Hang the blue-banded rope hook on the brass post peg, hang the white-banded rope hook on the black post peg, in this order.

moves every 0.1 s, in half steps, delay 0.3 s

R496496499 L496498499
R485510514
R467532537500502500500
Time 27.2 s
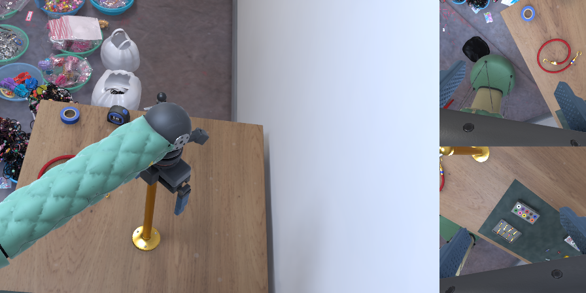C551 R509758417500600500574500433110e408725342 L414759563500600500574500433110e291724593

R452552555500504500500
R447560564500504500500e507498509 L496496501
R446566566500504500500e510494514
R444570568500506500500e513496516
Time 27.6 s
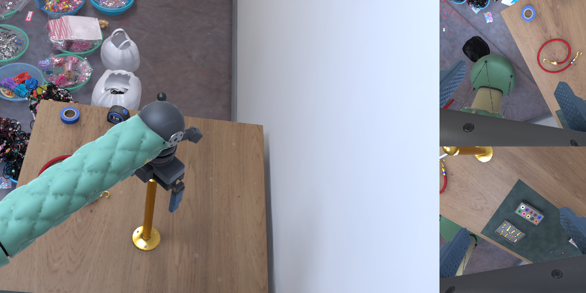C551 R505763422500600500574500432110e408725341 L414759563500600500574500433110e291724593

R447570564502506500500e519500517
R449572562502506500490e523500522
R450574565e528498529
R451574563500504500480e531496534
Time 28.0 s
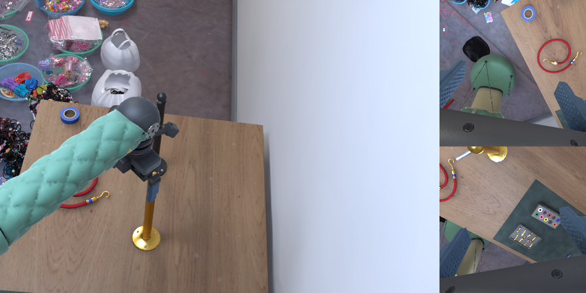C551 R494778436500600499571500429110e408724342 L414759563500600500574500433110e292723593

R451578563500506500500e534496538
R455578561502506498491e536496541
R455582559502506500500e539498547
R458582558502506500490e544498552
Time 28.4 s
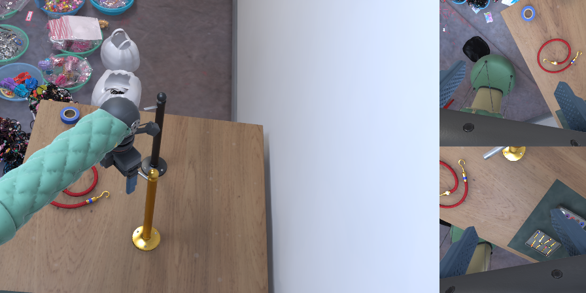C551 R484795450500600499568500427090e411723346 L414759563500600500574500433110e292724593

R460586558502506500500e552510551
R462586554500506500491e571536538
R465592553500506500500e573538545
R469592550502506498490e559518561
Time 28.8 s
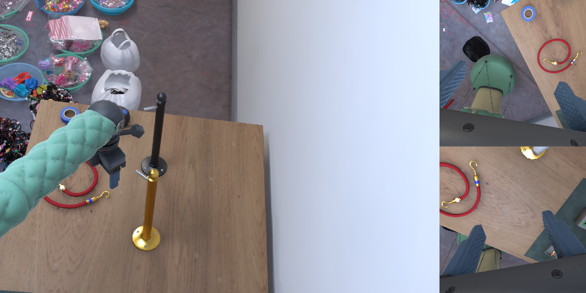C551 R475813463500600500565500424071e416721355 L414759563500600500574500433110e292723593

R472594548502506498500e552508574
R474594546502506500491e553510582
R477596541502508500500e555514584
R481598537500508500493e567542568
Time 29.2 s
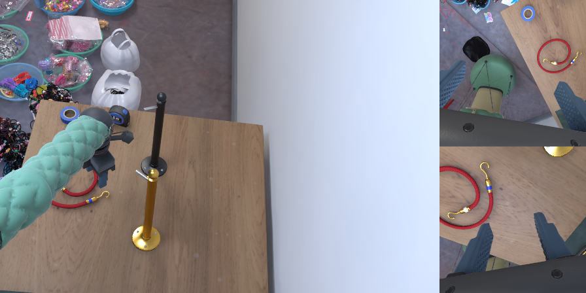C551 R469834474500600499561499421052e428725364 L414759563500600500574500433110e292723593

R488600533500506500500e575560559
R493606529502506498500e567554570
R496594526502506498500e550534577
R495578519500506500500
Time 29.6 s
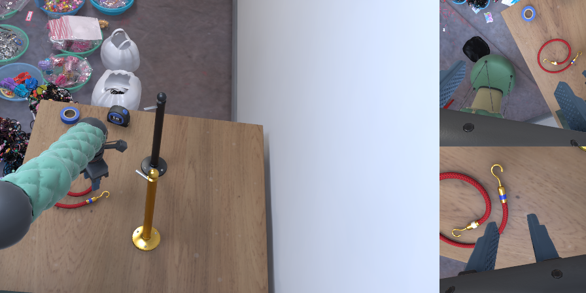C551 R464856483500600499557499418036e438728379 L413759563500600500574500433110e292723593

R498550514
R499520506502502498500
hold
hold
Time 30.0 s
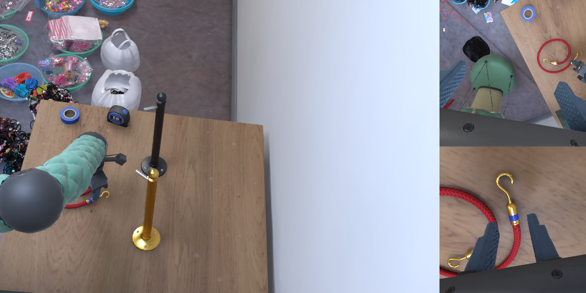C551 R464875488500600499553499415036e448736393 L414759563500600500574500433110e292723593

R498496498
R498496500
hold
R496492499
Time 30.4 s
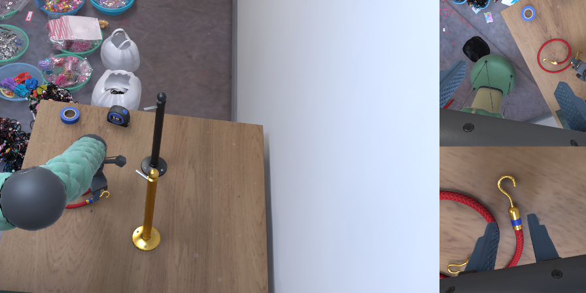C551 R464877488500600500553500415036e449737394 L413759563500600500574500433110e291723593

hold
R496494499
hold
hold
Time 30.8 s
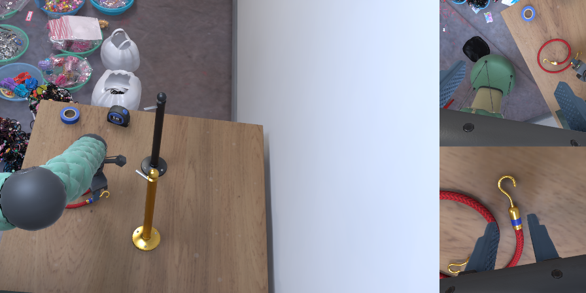C551 R464876488500600500553500415036e449737394 L414759563500600500574500433110e291723593

R496512497500500500496
R495528495
R495534495498498500500e528538513
R498530498e533552497
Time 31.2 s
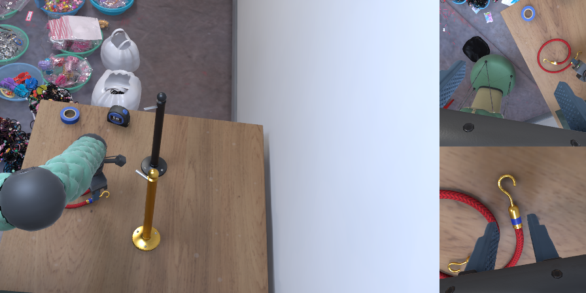C551 R464876488500600500553500415036e449737394 L414759563500600500574500433110e292723593

R498524498500500500500e528544501
R498518500
hold
R496500499
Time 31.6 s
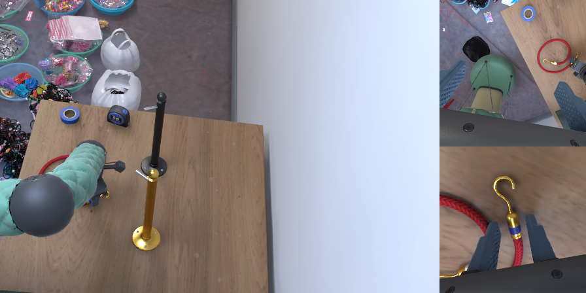C551 R464884487500600499553499415032e453742394 L414759563500600500574500433110e292723593

hold
R498498500500500500468
hold
hold
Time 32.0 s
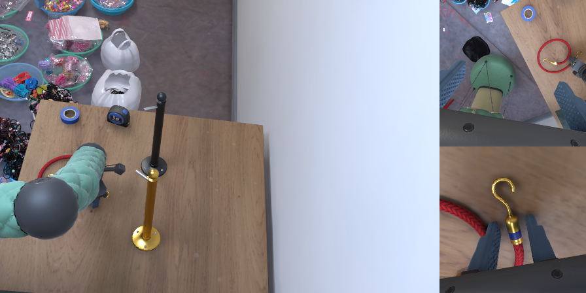C551 R464886487500600500553500415032e455745395 L413759563500600500574500433110e291723593

hold
hold
hold
hold
hold
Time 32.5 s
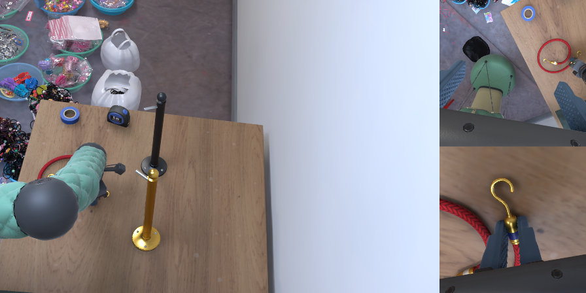C551 R464886487500600500553500415014e455745394 L414759563500600500574500433110e292723593

R497462491499504496500
R497424481495508491500
R496396477491516482500e462450475
R496388473488522478500e459452477
R503384470486524473500e462462471
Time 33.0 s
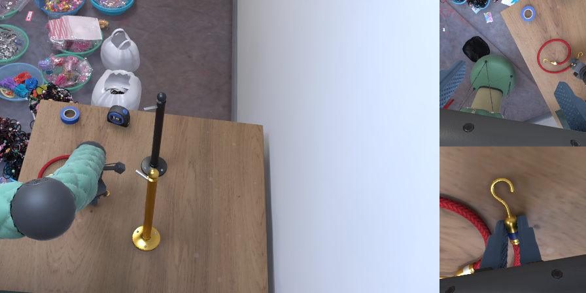C551 R464881486502600499551498414014e453743393 L414759563500600500574500433110e292723593

R505386468487524471500e464466474
R509390469487524471500e470474475
R509392471489524470500e471476479
R511396471489524470500e479484480
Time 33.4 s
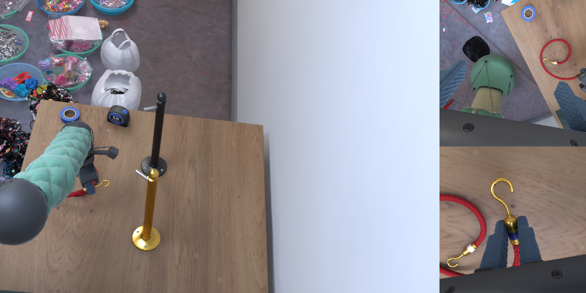C551 R464858480518598490536484408014e443732384 L413759563500600500574500433110e291723593

R511400471491524468500e482486487
R511408473493522468500e481482495
R512416476494522466500e490490496
R516422478494522466500e489486506
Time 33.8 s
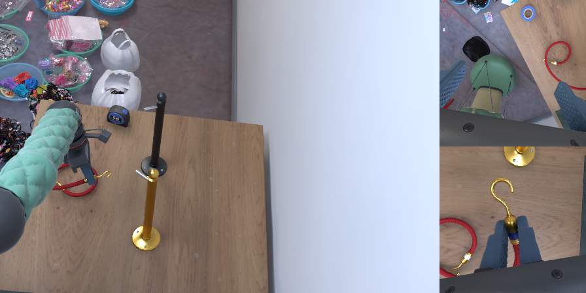C551 R467836474535591478515471405014e435727376 L414759563500600500574500433110e292723593

R517430481496520467500e494490509
R517438483496518465500e504498511
R519448485498518465500e502488523
R520460489500518465500e493472539
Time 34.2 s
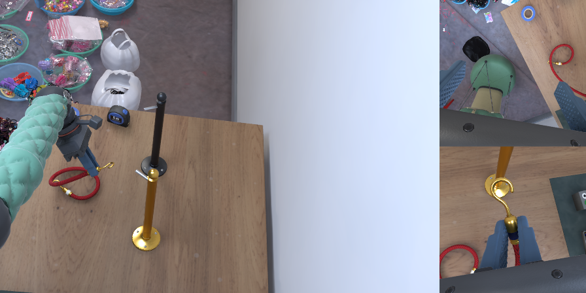C551 R471819469552579468492467406014e431724372 L414759563500600500574500433110e292723593

R521468495500516464500e496474548
R522480500500514464500e523504542
R524492502500514464500e537518545
R529506507502512462500e534508565
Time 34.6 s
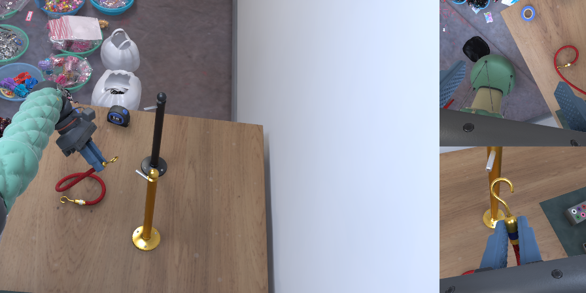C551 R475810466565564459471471409014e429721374 L414759563500600500574500433110e292723593

R528518513502512462500
R527532519502510462500
R526544525504508462500
R526554529504506466500e556536603
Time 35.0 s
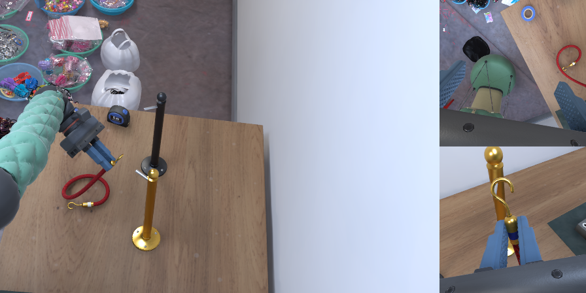C551 R482810467576545453456482412014e433721382 L414759563500600500574500433110e292724593

R522554526503504472500e568564577
R514534515503502482500e552556541
R504510503
hold
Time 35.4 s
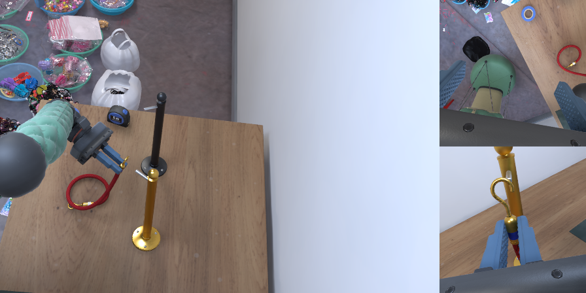C551 R488820473582525449448497415014e440723402 L413759563500600500574500433110e292723593

R492492499
hold
hold
R500500500
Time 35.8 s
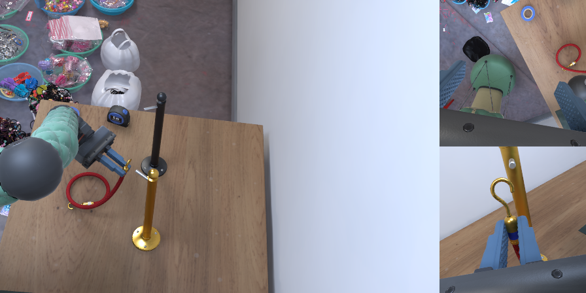C551 R489823474583522449447501415014e446729405 L414759563500600500574500433110e291723593

hold
hold
hold
hold
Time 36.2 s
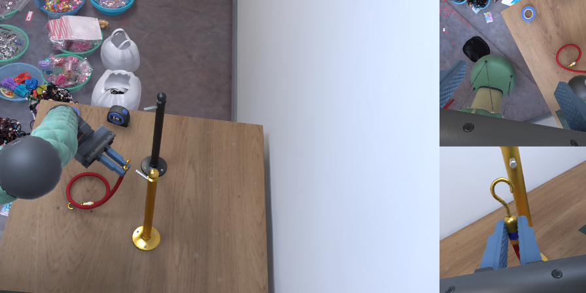C551 R489824474583522449447500415014e446729406 L414759563500600500574500433110e292723593

hold
R500490488
R504482476
R509480469
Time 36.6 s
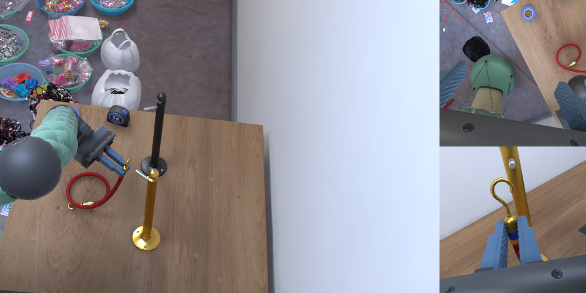C551 R489824474583522449447500415014e446729406 L414759563500600500574500433110e292723593

R515486472498498498500
R520494477
R523498482
R530502481
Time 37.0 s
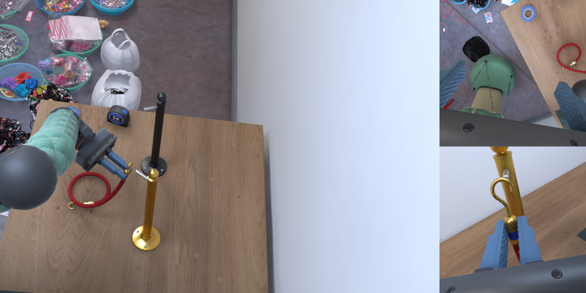C551 R491821469583522449447500415014e445729400 L414759563500600500574500433110e292723593

R530502481500500500500
R523504484
R514504488
hold
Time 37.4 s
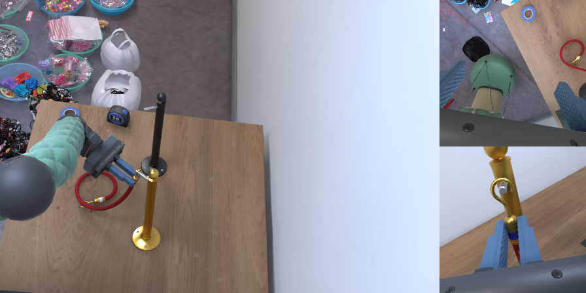C551 R497822465583521449448500415014e445730395 L414759563500600500574500433110e292723593

hold
hold
R498498500
R498498500500500500540
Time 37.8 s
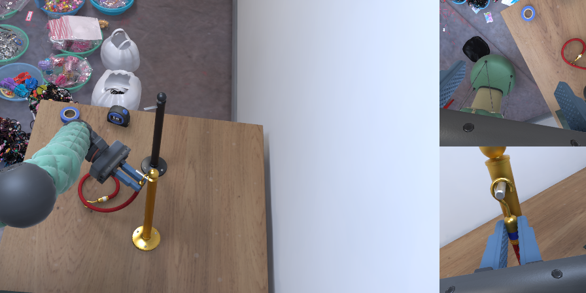C551 R501823463584521449448500415014e445732393 L414759563500600500574500433110e292723593

R498498500500500500540
R498498500500500500540
R496496499500500500540
R496494499500500500533
hold
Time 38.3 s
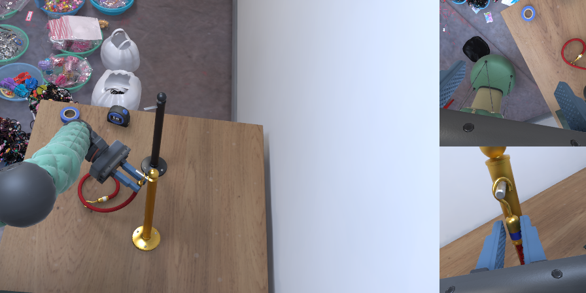C551 R501823463584521449448500415030e445732393 L414759563500600500574500433110e292723593

hold
hold
R494496501
R480492509e504496525
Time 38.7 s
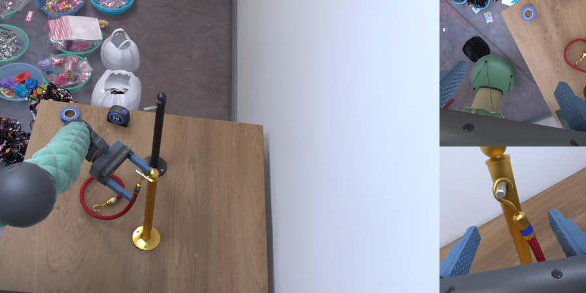C551 R501823463584521449448500415085e445732393 L414759563500600500574500433110e292723593

R464488520e502492535
R448484530e503492541
R441482535e502492545
R442480533e500490547
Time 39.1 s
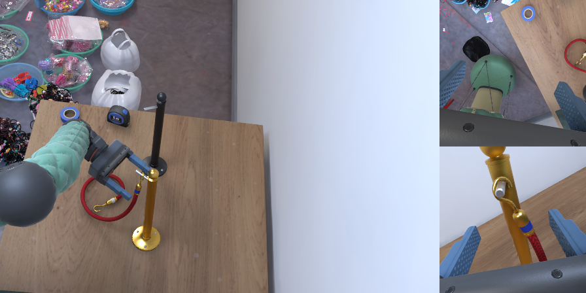C551 R498822464584521449448500415085e445730395 L414759563500600500574500433110e292723593

R446484529e500490545
R464490518
hold
hold
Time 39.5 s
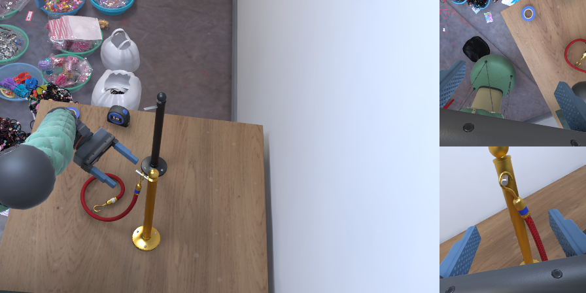C551 R488820471584521449448500415085e444728401 L414759563500600500574500433110e292723593

R498496498
L496498499
hold
R496494501
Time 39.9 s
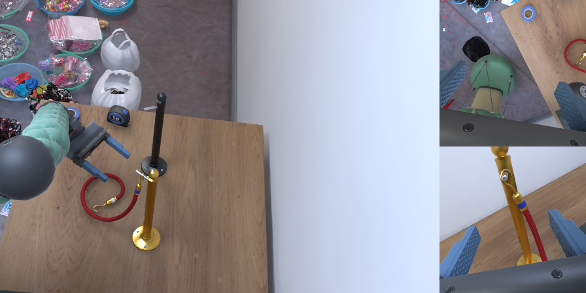C551 R484819473584521449448500415085e443727403 L414759563500600500574500433110e292723593

R494494501
hold
hold
hold
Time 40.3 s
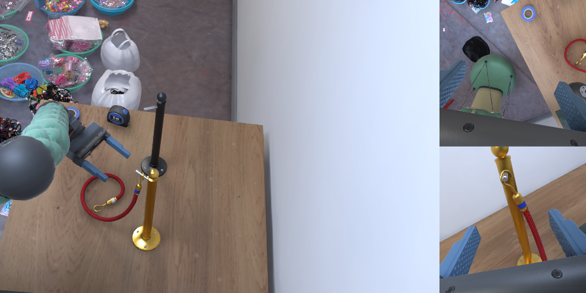C551 R484819473584521449448500415085e443726403 L414759563500600500574500433110e292723593

R495510503500492510493
R493524507499486520485
R490534509498482526500
R490538510499480530483
R490540510499478530500
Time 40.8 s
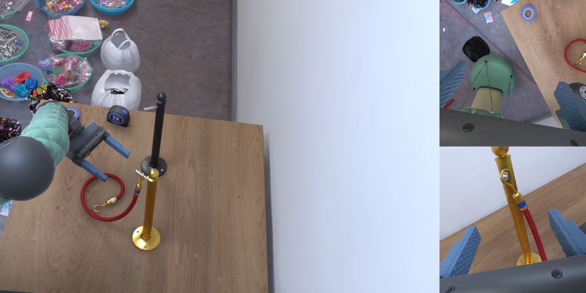C551 R483820474584523451450499414085e443727402 L414759563500600500574500433110e292723593

R490540510499478530493
R490540510499478530500
R490540510499478530492
R488540510499478532500
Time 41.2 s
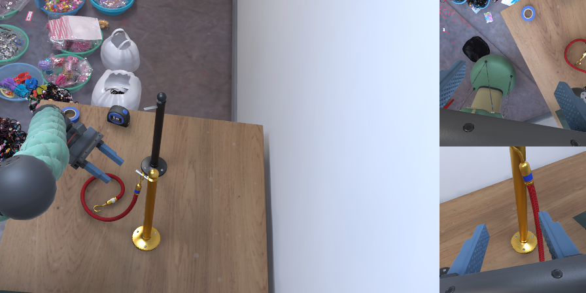C551 R482828476584540463464488407062e445731395 L414759563500600500574500433110e292723593

R488540510499478532493
R488538510499478530500
R488538508499478530496
R488540508499478530500
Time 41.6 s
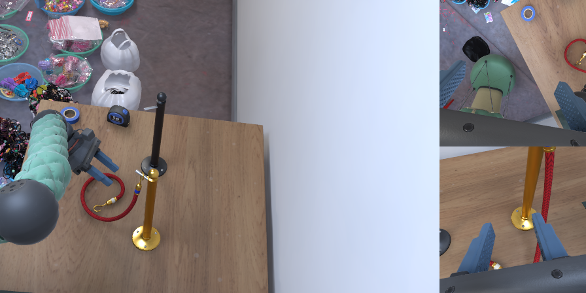C551 R480839478576561476486480403040e448739383 L414759563500600500574500433110e292723593

R488538508499480530500
R489538506499480530500
R487538506499478532500
R487538506499478532500
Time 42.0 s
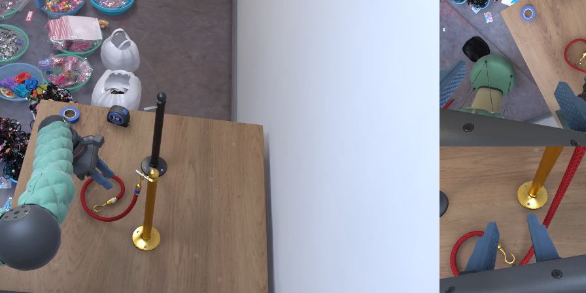C551 R478847480565575486504478403036e450745377 L414759563500600500574500433110e292723593

R487538506499478530500
R487536506499478530500
R487536504499478530500
R487536504499480530500
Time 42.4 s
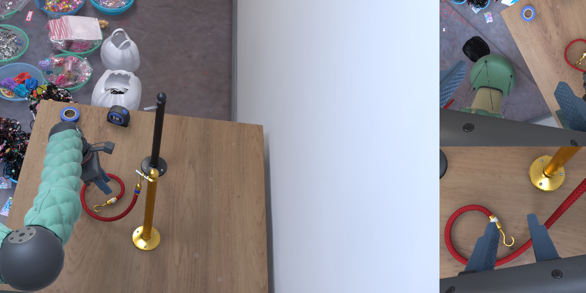C551 R476856481548588493524480405036e452753371 L414759563500600500574500433110e292723593

R487536502499480530500
R489534502499478530500
R487534502499480530500
R487530502500482526500
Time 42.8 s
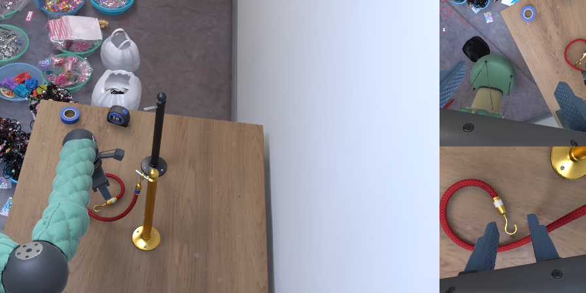C551 R474865483527596498543486411036e454760368 L414759563500600500574500433110e292723593

R492522501501486520500
R494510499500492512500
R496500499
hold
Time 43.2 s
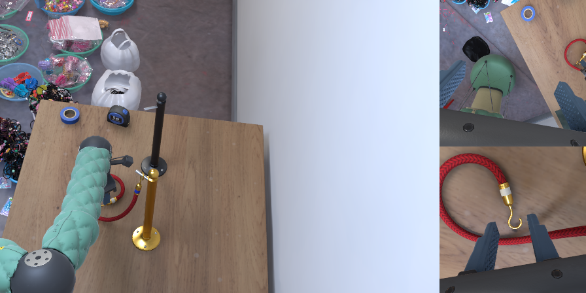C551 R472873483506600500558496418036e456766368 L414759563500600500574500433110e292723593

R496496499500500500500
hold
R500498500
R514506511
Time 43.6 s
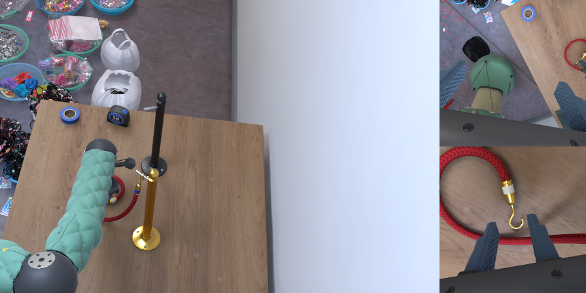C551 R472874483501600500561500421036e457768368 L414759563500600500574500433110e291723593

R527518521
R527532521498500502500
R518542513 L496498501
R509538506
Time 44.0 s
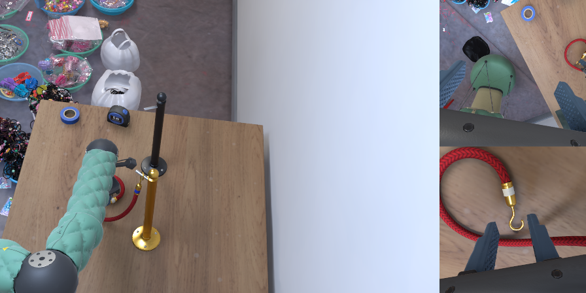C551 R473875484501600500561500421036e458768370 L414759563500600500574500433110e292723593

R500526500
R498512500
hold
hold
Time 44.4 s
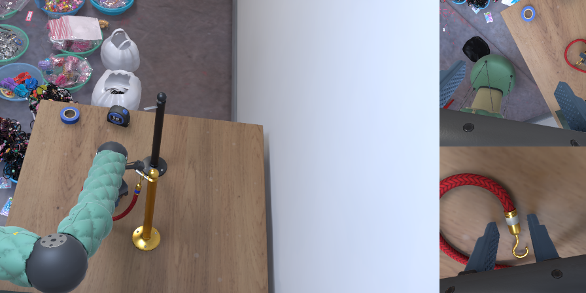C551 R478884487499600499561499421036e461768378 L414759563500600500574500433110e291724593

R498496500500502500464
hold
hold
hold
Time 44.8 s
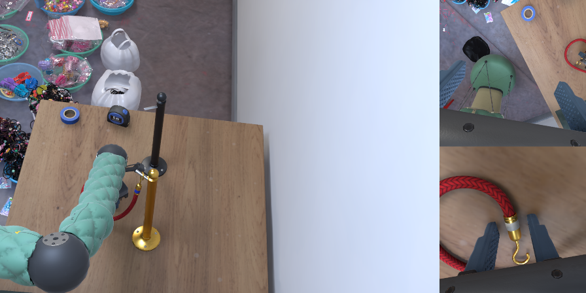C551 R478886487500600499561500421036e461768379 L414759563500600500574500433110e291723593

hold
L496496499
hold
hold
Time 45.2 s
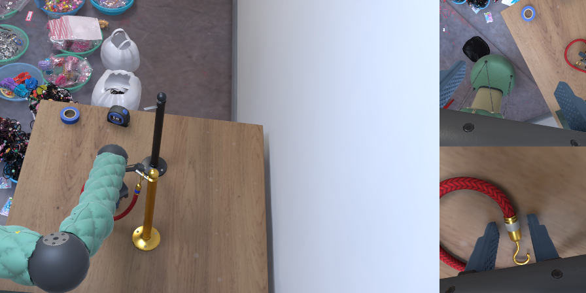C551 R478886488499600499560500420028e461768379 L414759563500600500574500433110e291723593

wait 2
R498476500497494495500
R500456498490486488500
R500450500485480483500
R500452500481478483500
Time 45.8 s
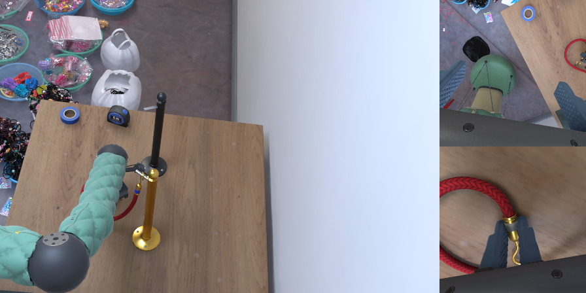C551 R478886487499600499560500420014e461768378 L414759563500600500574500433110e291723593

R500454502479476480500
R504456503477474480500
R503456505477474480500
R501456506479474480500
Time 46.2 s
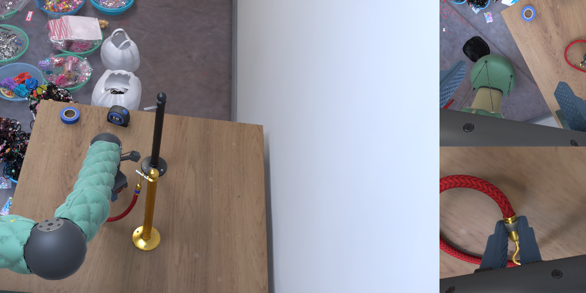C551 R479877487510599490569486429014e459759383 L413759563500600500574500433110e291723593

R501456506479474478500
R501454506479476478500
R500456510479476480500e493476552
R502456513477474480500e506500538
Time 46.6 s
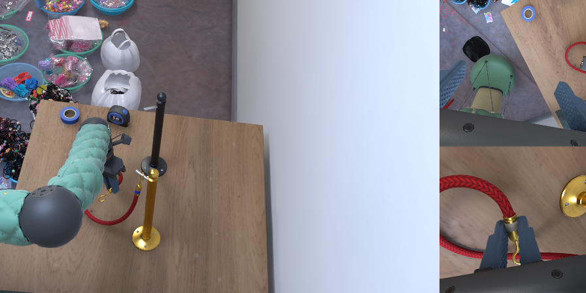C551 R480869488528594479578465448014e456748394 L414759563500600500574500433110e292723593

R504460513477474480500e511508532
R502460513479476478500e511512528
R502458514479476478500e509510528
R501458516479474480500e512514524
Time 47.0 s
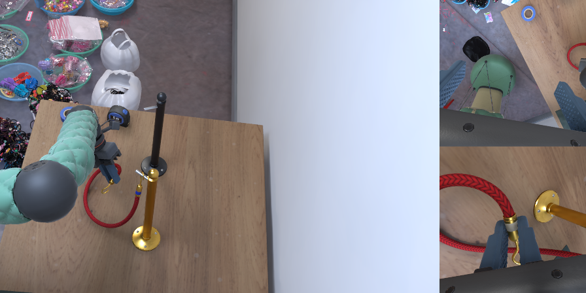C551 R480860491546584471579446469014e454741402 L413759563500600500574500433110e292724593

R501458518479474480500e512512526
R501458516479474478500e512516524
R501460518479476478500e505502531
R501460518479476478500e495484542
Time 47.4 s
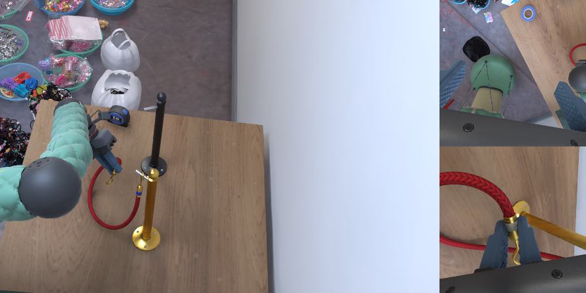C551 R481852494563571470573432493014e455743405 L414759563500600500574500433110e292723593

R501460520479474478500e493482539
R501462520479474480500e504506523
R501464520479474480500e504506523
R503464521479476480500e498492526
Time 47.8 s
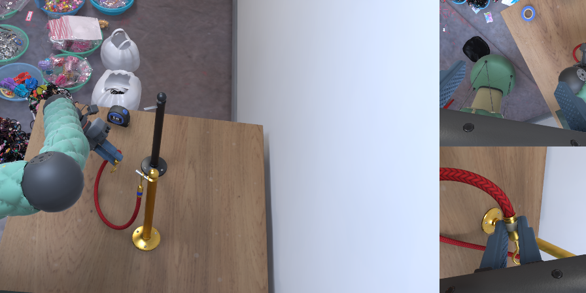C551 R482844498578556473561423517014e455741409 L414759563500600500574500433110e292723593

R502462523479476478500e503502521
R500464522479474478500e504508513
R501466520479474480500e502504513
R501464520479474480500e508512503
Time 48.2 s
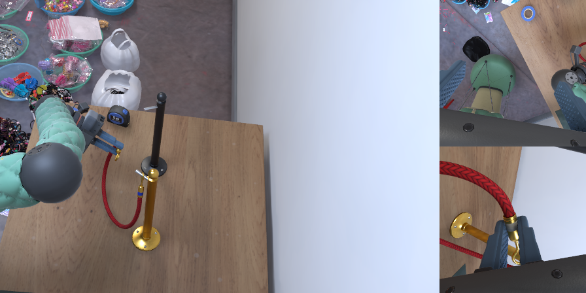C551 R483836502590540482544419539014e454740412 L414759563500600500574500433110e292723593

R501468520479476480500e505508505
R503470521479476478500e508510501
R502468523479474478500e509514493
R503470521481474481500e503506492
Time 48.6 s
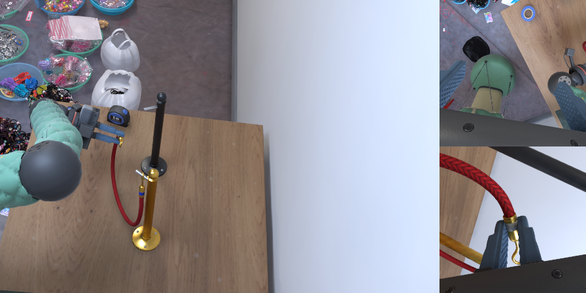C551 R484829507597524495523422559014e454740411 L414759563500600500574500433110e292723593

R503470519479474480500e504512487
R501470518479474478500e505512483
R503474517479474478500e505512481
R503472519479474480500e509520471
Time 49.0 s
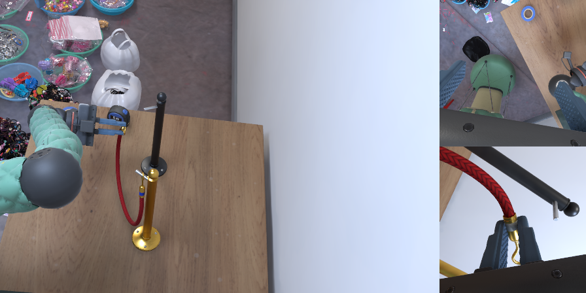C551 R485824512599510510499431572014e454741409 L414759563500600500574500433110e292723593

R503474517479474480500e505514470
R504476515481476481500e495498483
R504478515481476481500e488486490
R502482513484480485500
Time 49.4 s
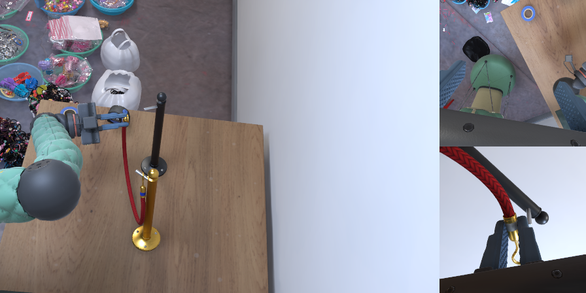C551 R486818516596498528475445580014e455743402 L414759563500600500574500433110e292723593

R501486506491488490500
hold
hold
hold
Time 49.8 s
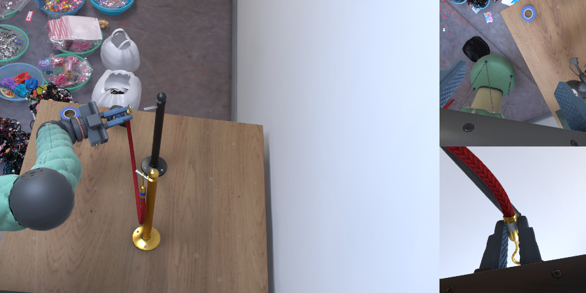C551 R488815519589491545455460580014e452740396 L414759563500600500574500433110e292724593

R496496499
hold
R498502500497504506500
R502512502491508515500
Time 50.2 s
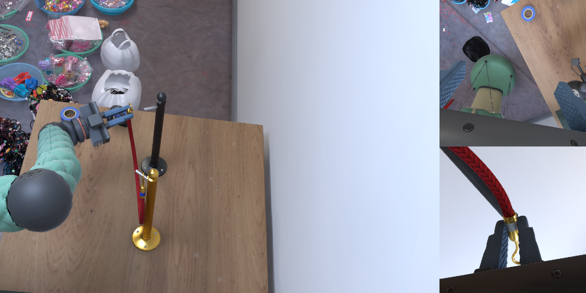C551 R488814519588490547453462580014e452740396 L414759563500600500574500433110e292724593

R508516503488512520500e505500519
R510516504488514522500e515518509
R511514504488514524500e513518506
R513512504488514524500e505504517
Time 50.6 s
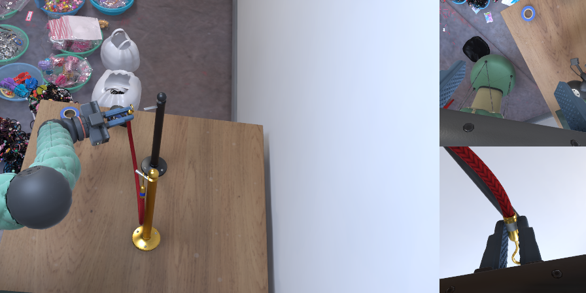C551 R489816519590498543459462583014e451739397 L414759563500600500574500433110e292724593

R515506507491512519500
R518502513
R526500517
R532502518
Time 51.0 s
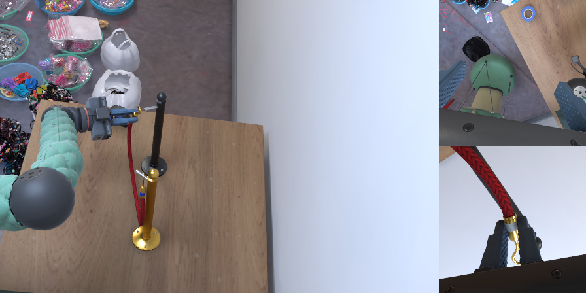C551 R492820520593517533475464590014e452741397 L414759563500600500574500433110e292723593

R530504515
R520506512
R509504508
hold
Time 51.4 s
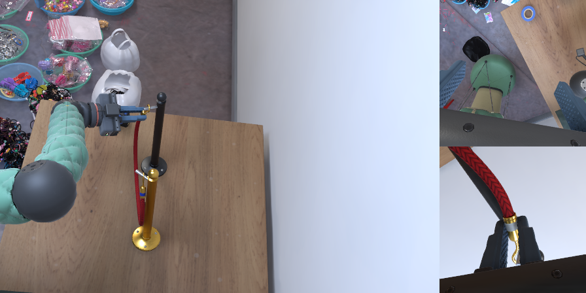C551 R499821524593519531477464590014e453740401 L414759563500600500574500433110e292723593

hold
hold
hold
R498496500500500500540
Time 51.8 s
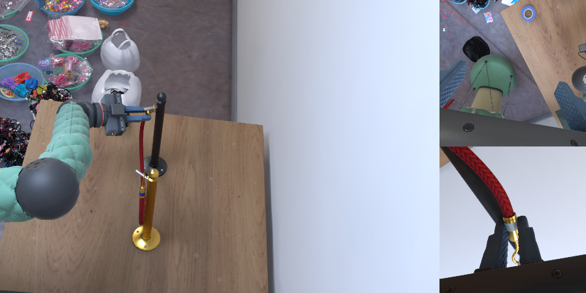C551 R501823525593519531477464590014e454741403 L414759563500600500574500433110e292723593

R498496500500500500540
R496496499500500500540
R496496499500500500540
R498496500500500500540
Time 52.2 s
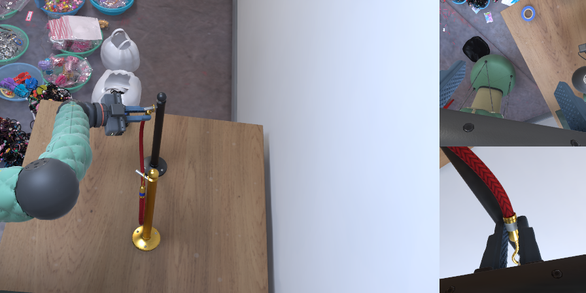C551 R501823525593519532477464590014e454741403 L414759563500600500574500433110e292723593

hold
hold
hold
R483490493
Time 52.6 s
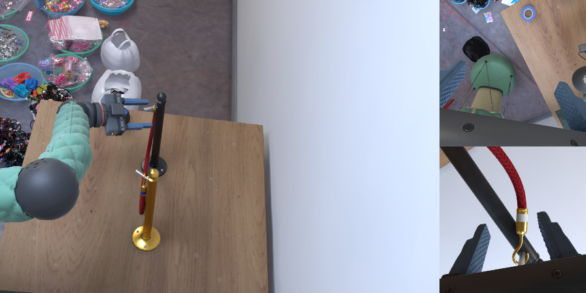C551 R501823526593520532477464590070e454741403 L414759563500600500574500433110e292723593

R456482482
R432470472
R419458464
R419448462e481482466
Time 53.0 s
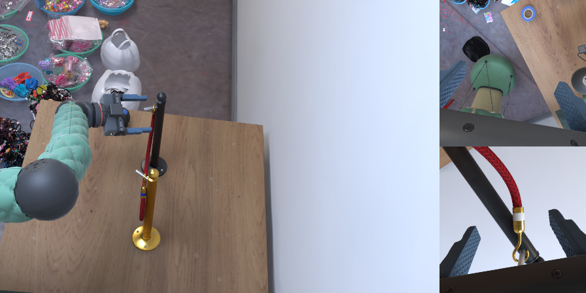C551 R499822525593520531477464590085e454741402 L414759563500600500574500433110e292723593

R426444461
R444454470
R474476487
hold
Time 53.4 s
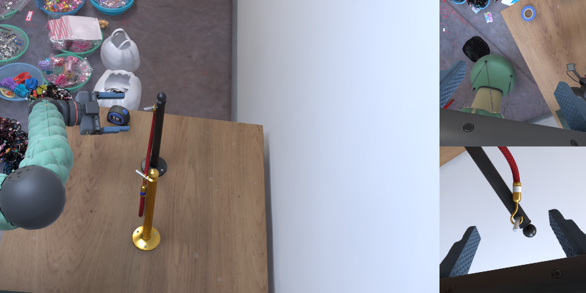C551 R483813517593520532477464590085e449736394 L413759563500600500574500433110e291723593

hold
hold
hold
R494494497
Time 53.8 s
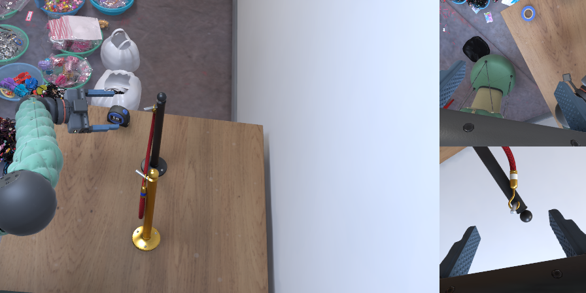C551 R478809514593520532477464590085e446734390 L414759563500600500574500433110e292724593

R494496497
hold
hold
R498496500
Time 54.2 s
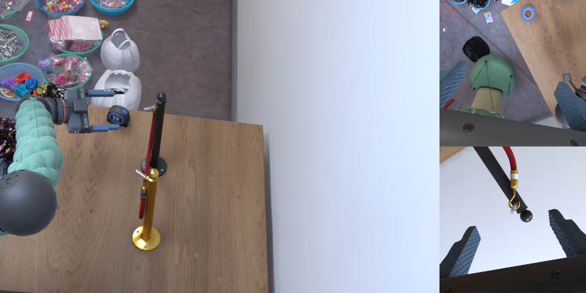C551 R478809514593520532477464590085e446734390 L414759563500600500574500433110e292723593

hold
hold
hold
R496496499
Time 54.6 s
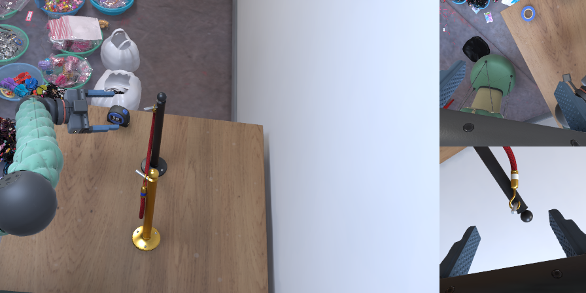C551 R478809514593520532477464590085e446734389 L414759563500600500574500433110e292724593

hold
hold
hold
hold
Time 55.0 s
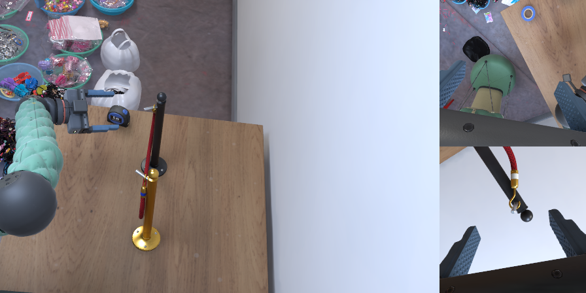C551 R478809514593520532477464590085e446734389 L414759563500600500574500433110e292724593

hold
hold
hold
hold
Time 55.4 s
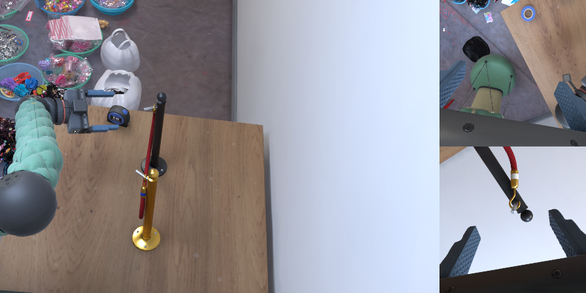C551 R478809514593520532477464590085e446734389 L414759563500600500574500433110e292724593

done
